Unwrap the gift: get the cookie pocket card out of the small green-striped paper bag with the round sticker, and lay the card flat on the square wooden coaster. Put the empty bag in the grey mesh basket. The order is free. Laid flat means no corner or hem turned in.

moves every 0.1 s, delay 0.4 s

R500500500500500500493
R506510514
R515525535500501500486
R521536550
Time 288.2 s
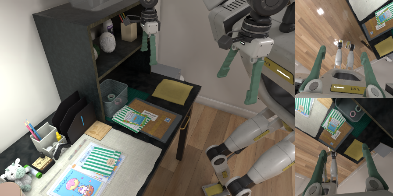C540 R505614463500600500470500595124e546514522 L569592374500600500470500595124e589512304

R523538554500501500492
R523538552500501500500
R523537551501502500492
R521534548
R518530542501501500500
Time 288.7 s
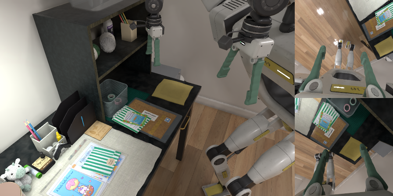C540 R511625478500600500471500596107e549521535 L569592374500600500470500595124e589512303

R516527538501501500493
R513521531e518544524
R510515522e515524513
R507511518e513507506
R507510517e514499504
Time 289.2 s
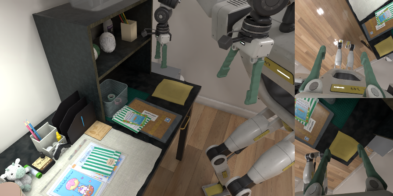C540 R522644504499600499473501596093e560546560 L569592374500600500470500595124e589512303

R507511517501501499500e515489503
R507512517e516483502
R508513519500501500493e518475498
R511516524e521468495
R513520529e519465492
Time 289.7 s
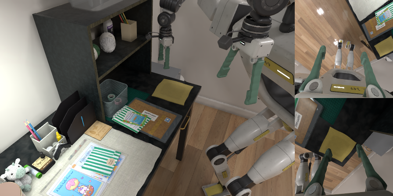C540 R527652514500600500474500596088e570560569 L569592374500600500470500595124e589512304

R513522531500501501483e514469490
R514531533e511484496
R512539532500502501489
R497530501499502504500
R480514463499500507495
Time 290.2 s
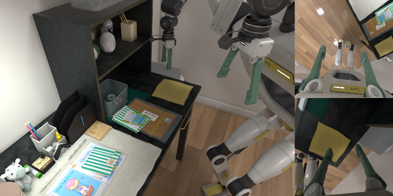C540 R533661527500600500475500597079e579546568 L569592374500600500470500595124e589512304

R475503448499500507500
R477499452499500505500
R480497459499500504495
R487498473499500503500
R494499488
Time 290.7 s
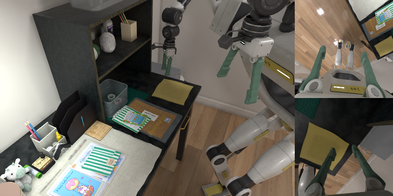C540 R531674526493600498477500597058e578549569 L569592375500600500470500595124e589512304

R497499494
R498500495
R497500495500500501500
R497500495
R498500495
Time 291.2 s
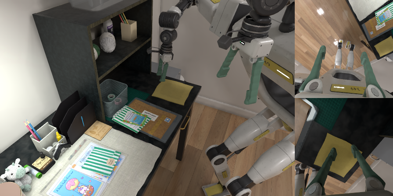C540 R524673511488599497477500597053e568569570 L568592374500600500470500595124e589512304

R498500494
R497499495500500501500
R497499496
R498500495
R498500495
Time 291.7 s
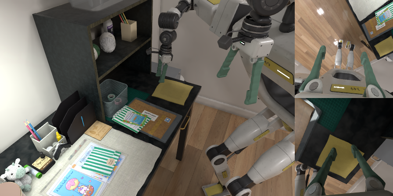C540 R522673508487599497477500597053e567576570 L569592374500600500470500595124e589512304

R498500495e494510498
R498500495500500501500e495506497
R497500493e494507497
R497500494e493504497
R497500495e493500498
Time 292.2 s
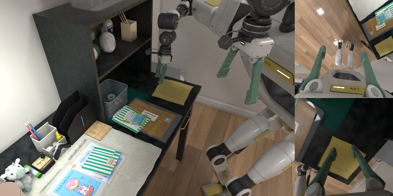C540 R521673506487599497477500597053e565584570 L569592374500600500470500595124e589512304

R497500495e494500498
R497499494500500501500e494499498
R497499495e493497497
R498499495
R498499495
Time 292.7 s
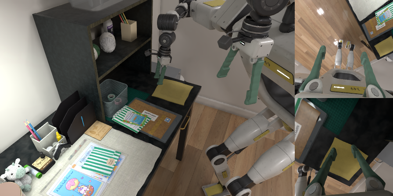C540 R519673503486599496477500597053e562587568 L569592374500600500470500595124e589512304

R498500495e494499498
R496500491499500501496e492497496
R492498484499500502500e485500492
R490498480500500502500e477500487
R488498478500500502500e475499485
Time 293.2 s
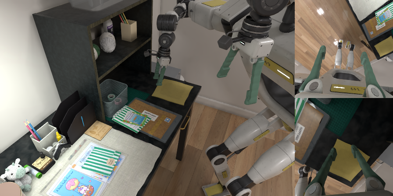C540 R518673500485599496477500597053e558587567 L569592374500600500470500595124e589512304

R488498478500500502500e476499485
R489499477499500502495e478498485
R483498465499500503500e466496474
R475496449499500505496e452490459
R471495439499500506500e447480447
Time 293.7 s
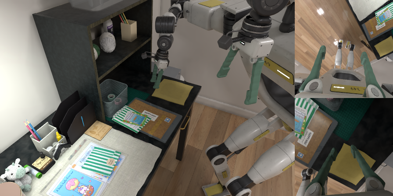C540 R513672490481598496477500597049e549586561 L568592374500600500470500595124e589512304

R470495437499500506495e451471441
R470495438498500506500e459464439
R470495439498500506495e467465436
R470494441499500506500e474487442 Le499500499
R470495441498499506496e479514450
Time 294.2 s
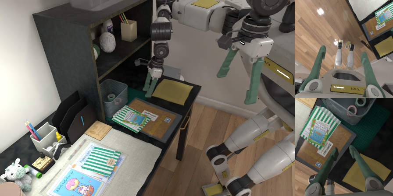C540 R501670466474596494477500597038e528581543 L568592374500600500470500595124e589512304

R472498441498500506500e482520452
R471497440498500506500e486504446
R472497440498500505500e491494444
R474501445499500504500e494500450
R475503449e497505454
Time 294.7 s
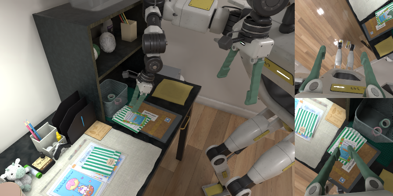C540 R485668433464593492477500597027e510572510 L569592374500600500470500595124e589513304

R478509454499499502497e499510458
R479509456e502508457
R479509457
R479509457
R481511460
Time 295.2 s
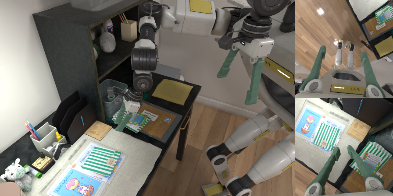C540 R470668403458590491477500597027e505573480 L569592374500600500470500595124e589512304

R486507471
R493504487
R498502497
hold
hold
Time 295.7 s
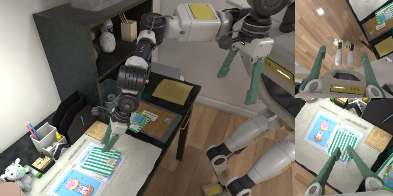C540 R460673380457590490477500597024e508578456 L568592374500600500470500595124e589512304

hold
hold
hold
hold
R500500501
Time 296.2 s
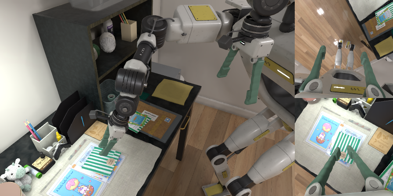C540 R459673378457590490477500597024e509580452 L569592374500600500470500595124e589512304

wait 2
R498516500
R497532500e502517493
R498536500
R498527500500501500500
R500521501
R500514500
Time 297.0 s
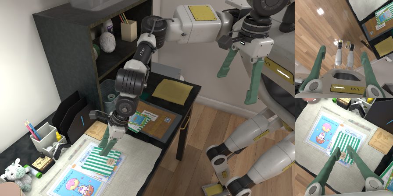C540 R458676378457590490477500597024e509581453 L569592374500600500470500595124e589512304

R500508500
hold
hold
hold
hold
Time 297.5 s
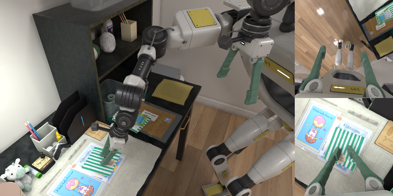C540 R457690378457590490478500597023e511590450 L569592374500600500470500595124e589512304

hold
Re500510504
Re500514505
R505504500500498499500e499513507
R520504498501494497500e499511509
R535505497502490494500e498505509
R540505496503487493500
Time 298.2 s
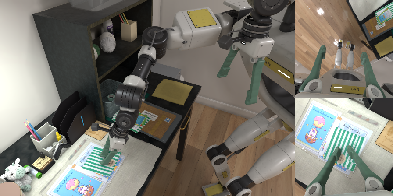C540 R457690378457590490478500597023e510591450 L569592374500600500470500595124e589512304

R540505497504482492500
R538506497505474490500
R535506497507467489500
R531506496508464489500e502491489
R527506496509463490500e504488480
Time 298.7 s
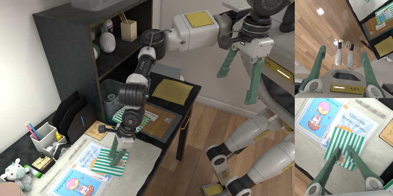C540 R469690377464592487465500594023e509594455 L569592374500600500470500595124e589512304

R524506496510462492500e507486472
R522505497510462494500e510488469
R521505498510463495500e513489467
R519505498510463497500e514497467
R518505498507462499500e510502480
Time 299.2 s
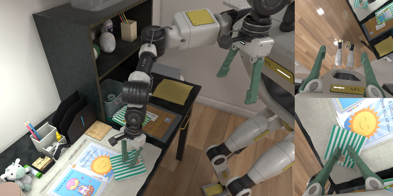C540 R485691375488598486419499559023e510590452 L569592374500600500470500595124e589512304

R517504497503461499500e505504492
R516504497501461499500e502505498
R515504497500461499500e500504499
R513504498500461499500e500502500
R510504499500461500500e500501499
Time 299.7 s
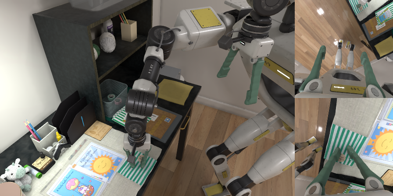C540 R495691373499600499400499493023e515585438 L569592374500600500470500595124e589512304

R507504499500461500500e500503499
R505504500500461499500e500504499
R504504500500461499500e500504499
R503504500500461500500e500504499
R504504500500462500500e500503499
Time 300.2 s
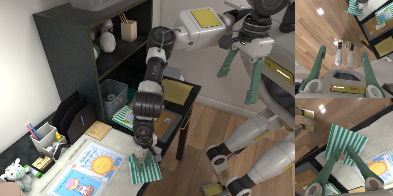C540 R501691372499600500429499429023e516585437 L569592374500600500470500595124e589512304

R503504500500467500500e500503499
R502504500500480500500e500502499
R501504500500491499500e501498498
Re501498498
hold
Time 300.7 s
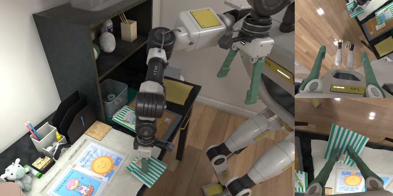C540 R502691371500600500493500400023e516586437 L569592374500600500470500595124e589512304

hold
R509489506497504501503
R517475511493508501511
R520476513488513502500e479500553
R522487512485517502500e483513555
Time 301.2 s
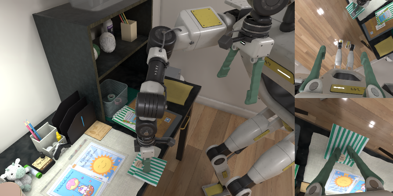C540 R503691371500600500512500401023e516585436 L569592374500600500470500595124e589512304

R523494512484519502500
R524496511482520503506e492527553
R526498512479522503500e497539554
R525497512477523503500e502538550
R517498509481514504500e505530540
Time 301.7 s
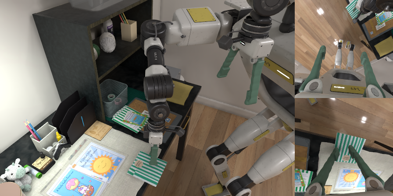C540 R511683376495599484494484401034e508585457 L569592374500600500470500595124e589512303

R509501504486505505500
R504503500488500505500
R504504500488499505500
R504503501488499505500e519536543
R504502502488500505500e526542545
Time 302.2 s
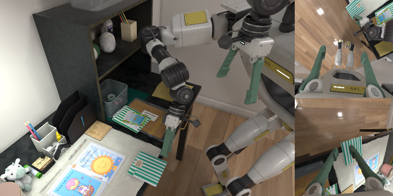C540 R523681382478586454463449422040e507602482 L569592375500600500470500595124e589512303

R502502502490500505500e526536539
R501501501494500504500
R500500500497500502500
hold
hold
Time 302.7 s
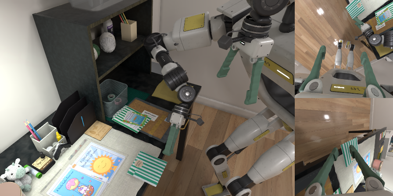C540 R526683382470572437468431435040e515619502 L569592374500600500470500595124e589512303

hold
R500501500
hold
R500504498497499501500e512513510
R499510497493499502500e525528521
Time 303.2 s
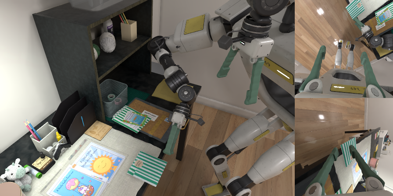C540 R526683383468567434471426439040e520624508 L569592374500600500470500595124e589512304

R498514498491499504500e532534523
R496513497491499505497e529529518
R493513492491499505500e521521507
R492512485492499504494e512517497
R491509481
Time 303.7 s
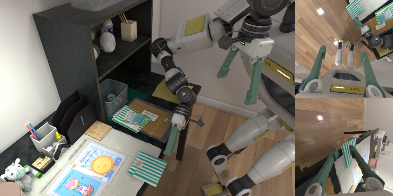C540 R526685382468564430472423442040e525630512 L569592374500600500470500595124e589512304

R490504480498500501500
R494501486
hold
hold
R500500500500500500466
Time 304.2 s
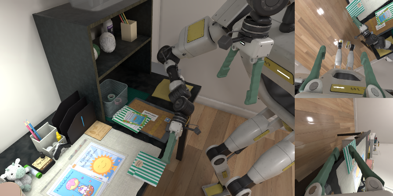C540 R522692377465552422478415452034e533641514 L569592374500600500470500595124e589512304

hold
hold
hold
hold
hold
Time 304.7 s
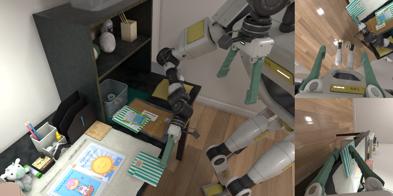C540 R521692373465551422479414453034e533642511 L569592374500600500470500595124e589512304

hold
hold
R497487498495504496500
R494475496490508492500
R493470496488509491500
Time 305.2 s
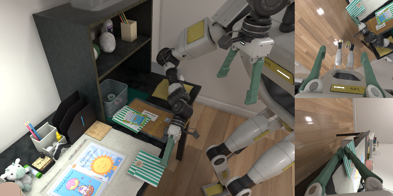C540 R521692373465551422479414453001e533642511 L569592374500600500470500595124e589512304

R494471496487509492500e505503504
R492474497487508491500
R491479498487507490500
R491483500488507488500
R490486502489506487500
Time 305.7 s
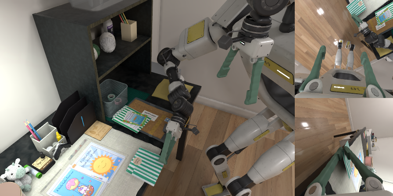C540 R519684372462546419467412466001e534642512 L569592374500600500470500595124e589512304

R489487502489506488500
R489487501488506488500
R490486501488506488500
R490487502489505487500
R490487502489505487500e499498504
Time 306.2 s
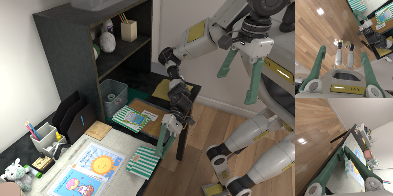C540 R514673371459535416446416491001e536643515 L569592374500600500470500595124e589512304

R491487501489505489500e500499502
R498487498493503495500e502502499
R507488494498500502500
R511488493500499505500
R511489493500499505500
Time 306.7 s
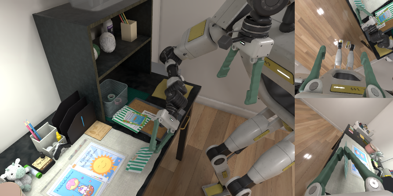C540 R508666372458527413428432514001e537643517 L569592374500600500470500595124e589512304

R507493495
hold
hold
hold
hold
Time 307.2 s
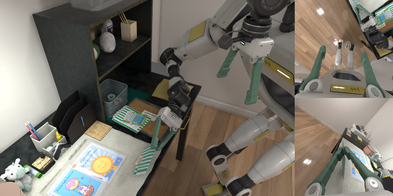C540 R511659370456521413429433519001e538645515 L569592374500600500470500595124e589512304

hold
hold
hold
hold
hold
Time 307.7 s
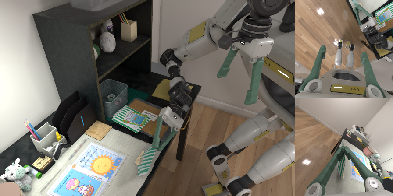C540 R512658369456521412429432519001e538645515 L569592374500600500470500595124e589512304

hold
hold
hold
hold
hold
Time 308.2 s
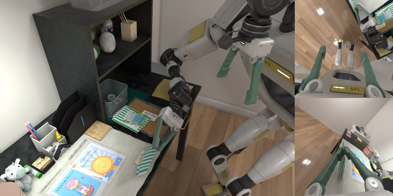C540 R512658369456521412429432519001e538645515 L569592374500600500470500595124e589512304

hold
hold
hold
hold
hold
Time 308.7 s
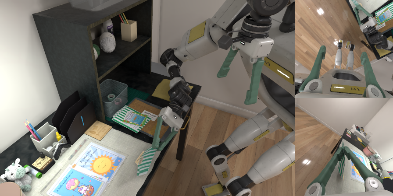C540 R512658369456521412429432519001e538645515 L569592374500600500470500595124e589512304

hold
hold
hold
hold
hold
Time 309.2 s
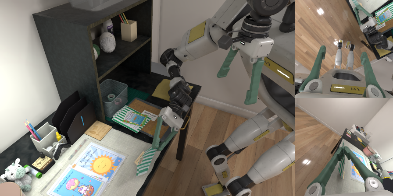C540 R512658369456521412429432519001e538645515 L569592374500600500470500595124e589512304

hold
hold
hold
hold
hold
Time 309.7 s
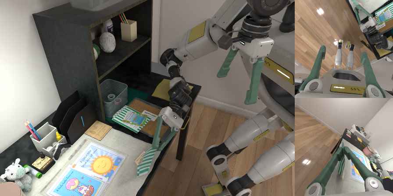C540 R512658369456521412429432519001e538645515 L569592374500600500470500595124e589512304

hold
hold
hold
hold
hold
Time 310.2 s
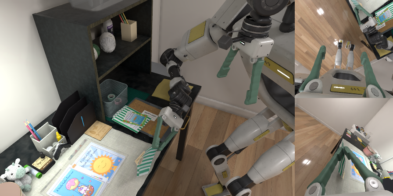C540 R512658369456521412429432519001e538645515 L569592374500600500470500595124e589512304

hold
hold
hold
hold
hold
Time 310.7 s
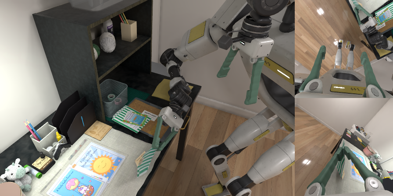C540 R512658369456521412429432519001e538645515 L569592374500600500470500595124e589512304

hold
hold
hold
hold
hold
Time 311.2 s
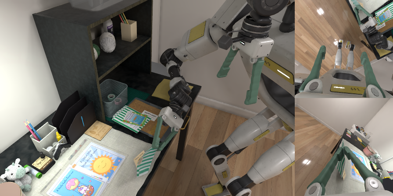C540 R512658369456521412429432519001e538645515 L569592374500600500470500595124e589512304

hold
hold
hold
hold
hold
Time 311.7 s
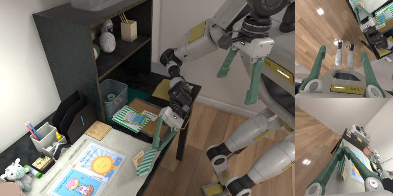C540 R512658369456521412429432519001e538645515 L569592374500600500470500595124e589512304

hold
hold
hold
hold
hold
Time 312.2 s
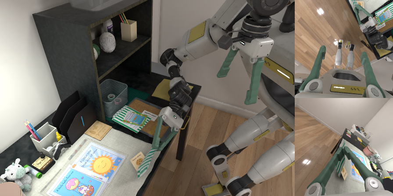C540 R512658369456521412429432519001e538645515 L569592374500600500470500595124e589512304

hold
hold
hold
hold
hold
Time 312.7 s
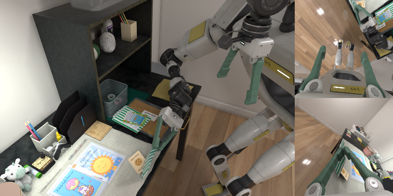C540 R512658369456521412429432519001e538645515 L569592374500600500470500595124e589512304

hold
hold
hold
hold
hold
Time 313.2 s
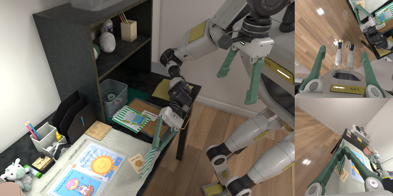C540 R512658369456521412429432519001e538645515 L569592374500600500470500595124e589512304

hold
hold
hold
hold
hold
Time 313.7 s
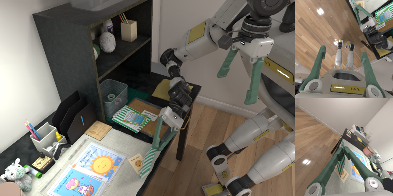C540 R512658369456521412429432519001e538645515 L569592374500600500470500595124e589512304

hold
hold
hold
hold
hold
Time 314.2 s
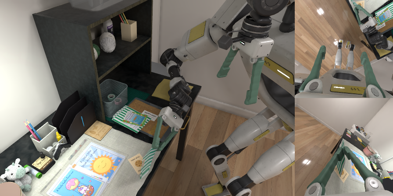C540 R512658369456521412429432519001e538645515 L569592374500600500470500595124e589512304

hold
hold
hold
hold
hold
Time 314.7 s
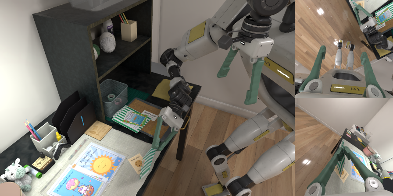C540 R512658369456521412429432519001e538645515 L569592374500600500470500595124e589512304

hold
hold
hold
hold
hold
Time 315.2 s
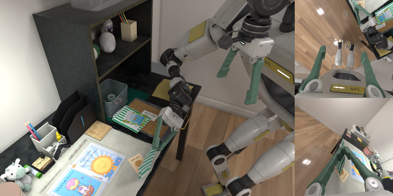C540 R512658369456521412429432519001e538645515 L569592374500600500470500595124e589512304

hold
hold
hold
hold
hold
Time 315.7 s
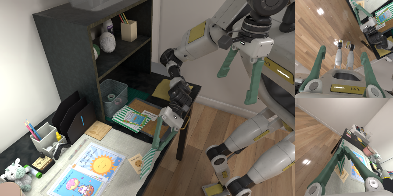C540 R512658369456521412429432519001e538645515 L569592374500600500470500595124e589512304

hold
hold
hold
hold
hold
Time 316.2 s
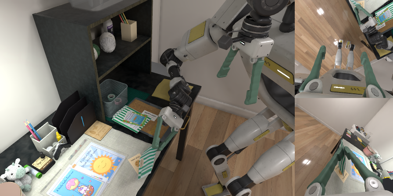C540 R512658369456521412429432519001e538645515 L569592374500600500470500595124e589512304

hold
hold
hold
hold
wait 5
R508491496501498506500
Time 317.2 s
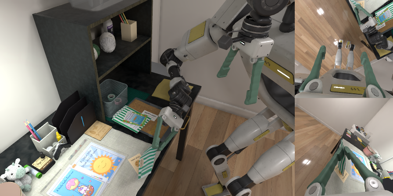C540 R512658369456521412429432519001e538645515 L569592374500600500470500595124e589512304

R516482493502495513500
R520478492502494517500
R521479493502494518500
R517480501503496520500
R507482511504497521500e501496510
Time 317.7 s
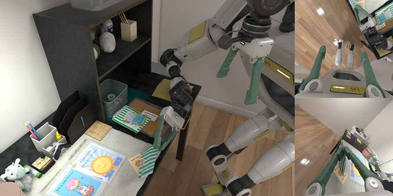C540 R514656368457519412433428517001e538645514 L568592374500600500470500595124e589512304

R486486527505501517500e497483525
R466489541506505513500e496473537
R457492548507506511500e498468542
R456491548507507510500e500467540
R459491550507507510500e506468538
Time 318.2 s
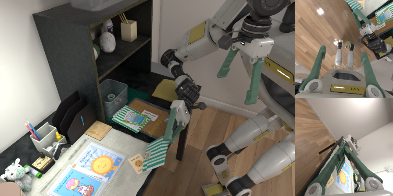C540 R521645369459510409462408507001e539646515 L569592374500600500470500595124e589512304

R464490553507508511500e511469539
R475491557506508509500e518470540
R485490561504509506500e525470541
R496490563502509504500e530469540
R502491563501509503500
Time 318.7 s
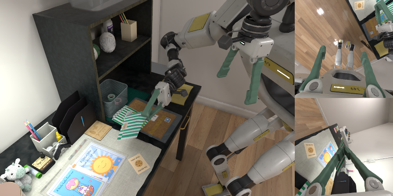C540 R499640396446512417482402497001e539629536 L568592374500600500470500595124e589512304

R500493561500508503500
R492494558499506502500
R480497551498503500500
R470500544496501498500
R465502540495499496500
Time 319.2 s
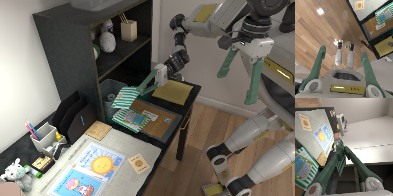C540 R494635429433512427490401493001e553611558 L569592374500600500470500595124e589512303

R464504537495499495500
R468511531491498489500
R474520524486497482500
R478526518484497478500
R480530515485497477500
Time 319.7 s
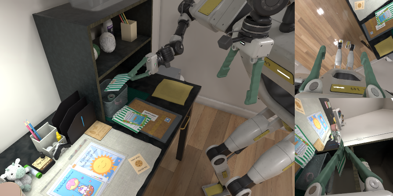C540 R481634455431509428488401500001e564592569 L569592374500600500470500595124e589512304

R483531513488498477500
R486531511490499477500
R487531510491500477500
R488529509492500479500
R493518506495500487500
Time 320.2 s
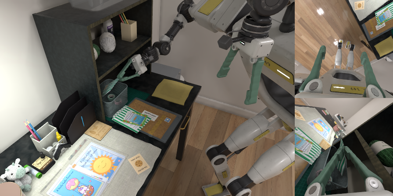C540 R468647466439512422454414522001e563593568 L568592374500600500470500595124e589512304

R498506502499500495500
R500501500
hold
R500500500
R500500500500500500525
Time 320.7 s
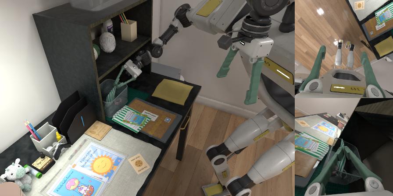C540 R462660471446520419429437532001e559599565 L568592374500600500470500595124e589512304

hold
hold
hold
hold
hold
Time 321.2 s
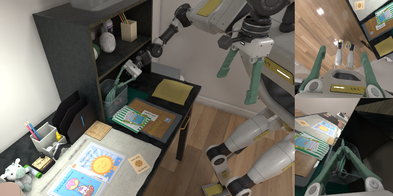C540 R462660471445521419429437532001e559599566 L568592374500600500470500595124e589512304

R500500501
R506496510
R514492521500500500503
R519489527
R519489527
R512493518
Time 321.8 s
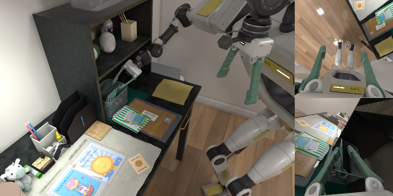C540 R462660471445521419429437532027e560599566 L569592374500600500470500595124e589512304

R503498510
hold
hold
hold
hold
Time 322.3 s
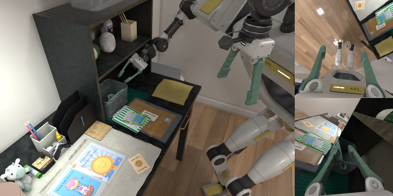C540 R470655482446521419429437531030e566588570 L569592374500600500470500595124e589512303

R516499487508501506486
R533497472517502512470
R541495460522503514500
R539496454523503514500
R531502448520500510500
R521509444517497504500
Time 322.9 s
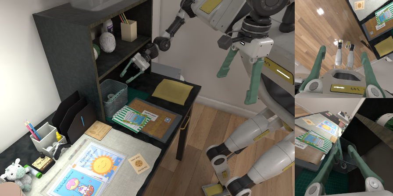C540 R475655479443524421433431527029e567586571 L568592375500600500470500595124e589512304

R512513441514496500500e470542483
R507515440512496498500e461546474
R505515436512495497500e453547464
R504516439512496497500e450543455
R503515444512496498500e450535450
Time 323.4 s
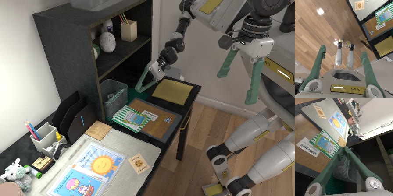C540 R492656452437541433447415498000e566589570 L568592374500600500470500595124e589512304

R504514446511496498500e450526443
R503514448510497498500e451518437
R504514449510497498500
R504514449511496498500
R503514449511496497500
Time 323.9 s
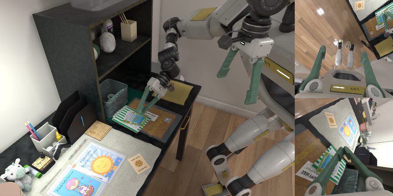C540 R494664419444556439445420477000e542613549 L568592374500600500470500595124e589512304

R503515448511497497500e468494418
R504515447511497498500e475489416
R504515446511496498500e485490418
R504511460509497498500
R502505481
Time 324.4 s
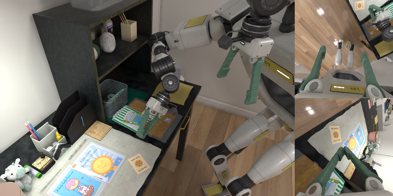C540 R495671391450568447444428459000e519619512 L568592374500600500470500595124e589512304

R501501496
hold
hold
R500501499
R500501500
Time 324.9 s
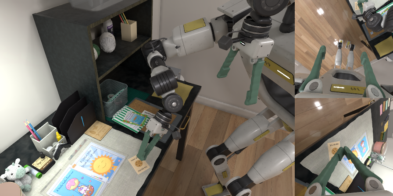C540 R497677371454576455445436447000e512616478 L569592374500600500470500595124e589512304

R495509505502509498500
R488521511503520496500e503502471
R487527511504524495500e501494465
R488525510503522496500e501491468
R492521506502514498500e503498479
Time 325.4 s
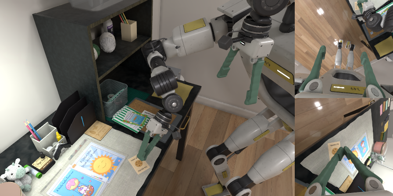C540 R497677372453577456444436448000e512616478 L569592374500600500470500595124e589512304

R497517503
R506511497501492499500
R515505490500478499500
R522505485500469499500e494495531
R525505484500467499500e495493529
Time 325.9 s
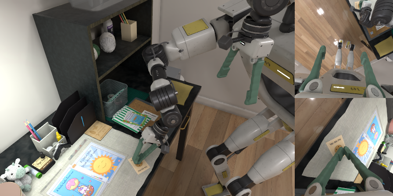C540 R491690376447582477425442467000e513615464 L569592374500600500470500595124e589512304

R526505484500467499500e496494525
R526504484499467499500e497495520
R520498489496484502500
R511489495493507505510
R507482499491522507507
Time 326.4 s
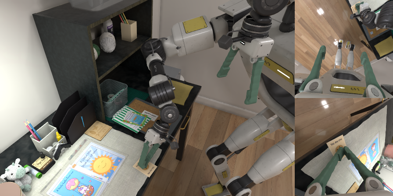C540 R499691370462582457446443438000e511613474 L569592374500600500470500595124e589512303

R509481501490525508520
R517486503490522510500e512525475
R522492503491517511500
R526495502492513511529
R530495503492514512500e537557487
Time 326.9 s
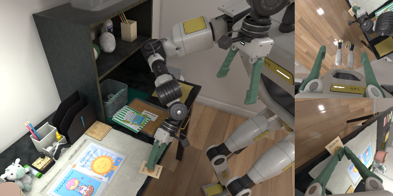C540 R507686367455574450451433444004e511615477 L568592374500600500470500595124e589512304

R533495505491516514500
R526497506494512511500
R513498502497505506500
R503500501499502502500
hold
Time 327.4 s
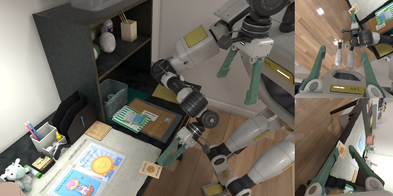C540 R520682369428555457453416472036e524637468 L568592374500600500470500595124e589512304

hold
hold
R500507498498501506500
R499514498495503512500
R498516497494503514500
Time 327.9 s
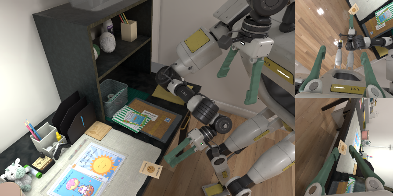C540 R525681370421547461458412480036e530643463 L568592374500600500470500595124e589512304

R498515497494503514500
R497513497494503513500e506490468
R496511497495503511497e503482466
R490507496497502507500e500481474
R484504494499501502497e497486487
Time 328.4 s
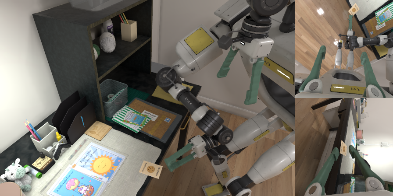C540 R524686369413530461473404487036e529638452 L568592374500600500470500595124e589512304

R481503493
R481501493500500499488
R487499495
R496497498
R500497500
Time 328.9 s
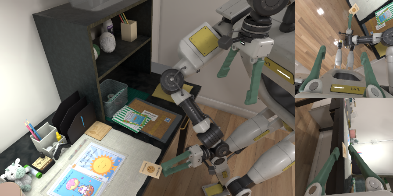C540 R519691367408514463487401495032e531630438 L569592374500600500470500595124e589512304

hold
hold
R500500499500500500480
hold
R500500500
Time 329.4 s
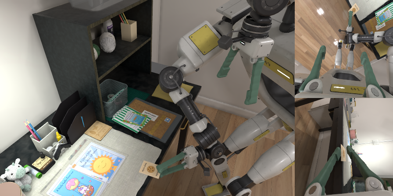C540 R515690365408514463487401495020e529627437 L569592374500600500470500595124e589512304

hold
hold
hold
hold
hold
R498481502
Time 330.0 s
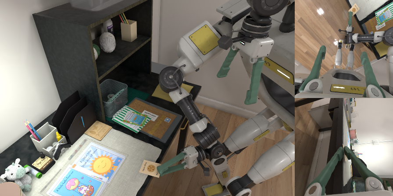C540 R515690365408514463487401495001e529627437 L569592374500600500470500595124e589512304

R494465506
R480469517497503497500
R466481528494505494500
R459489534493506493500
R457493536493506493500
R457494536493507492500
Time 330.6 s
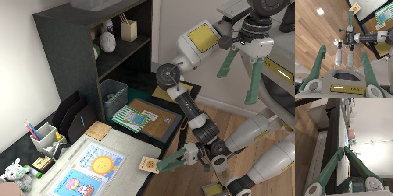C540 R514682366408514463486401495001e525625441 L569592374500600500470500595124e589512304

R458495536492507492500
R458496536493506492500
R457497535494504491500
R460499532494502490500
R463501529494501490500
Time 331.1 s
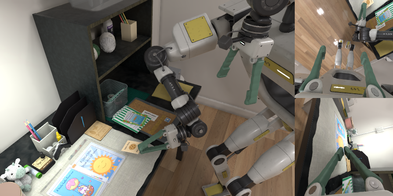C540 R493676384407523471474404509001e513614462 L569592374500600500470500595124e589512303

R466501526495501490500
R468501524496501490500e498446500
R470502524496501490500e500460514
R468503525495500490500e500479539
R465503527494500489500e501493556
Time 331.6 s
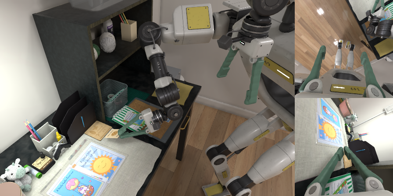C540 R471675402410534473459412523001e506590474 L568592374500600500470500595124e589512304

R468505524494499490500e503502550
R478508515496499494500e504511537
R490509506498499497500e503514522
R496506502
R500504501500500499500
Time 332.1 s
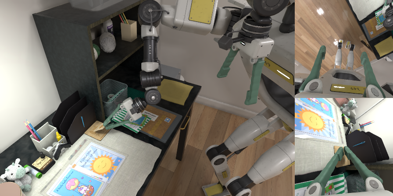C540 R453676415417548470444423531001e506573487 L569592374500600500470500595124e589513303

hold
hold
R501500500500500500515
hold
hold
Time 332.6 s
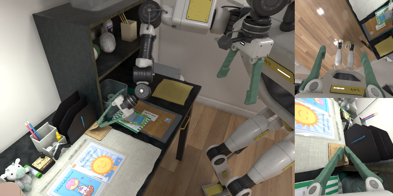C540 R446679419421552467439428534001e507577497 L568592374500600500470500595124e588512304

hold
hold
R505496497e500501503
R513491493500500500508e501504509
R521486489e503510516
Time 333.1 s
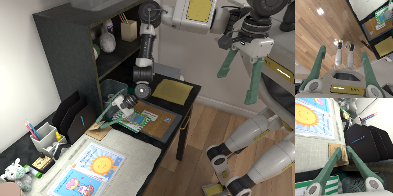C540 R447679419421552467439428534016e507577498 L569592374500600500470500595124e588512303

R525482487500500500526e504514518
R533481486e505522518
R539479484500500500529e504524513
R533480486
R524485490
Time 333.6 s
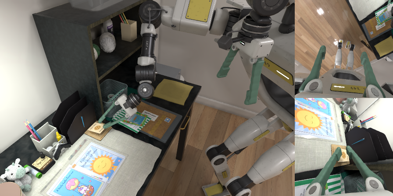C540 R452675417421552467439428534020e507579501 L568592374500600500470500595124e589513304

R519489492
R518490492
R516491493
R509494496
R503498499
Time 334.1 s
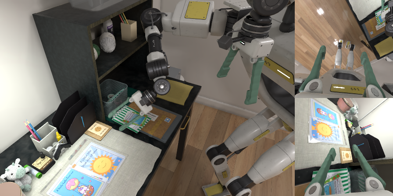C540 R469665410421552467439428534060e509590507 L569592374500600500470500595124e588513304

hold
hold
hold
hold
hold
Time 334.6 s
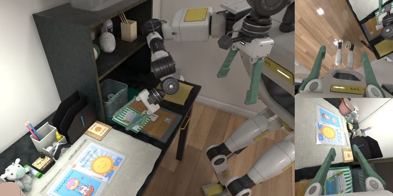C540 R475661407421552467439428534060e510601505 L569592374500600500470500595124e589513304

hold
hold
hold
hold
hold
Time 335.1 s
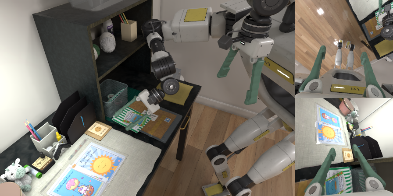C540 R475661407421552467439428534060e510601505 L569592374500600500470500595124e589513304

hold
hold
hold
hold
hold
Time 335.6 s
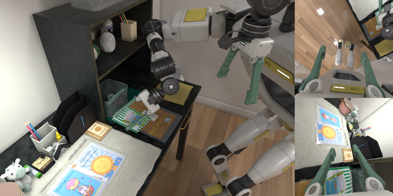C540 R475661407421552467439428534060e510601505 L569592374500600500470500595124e589513304

done
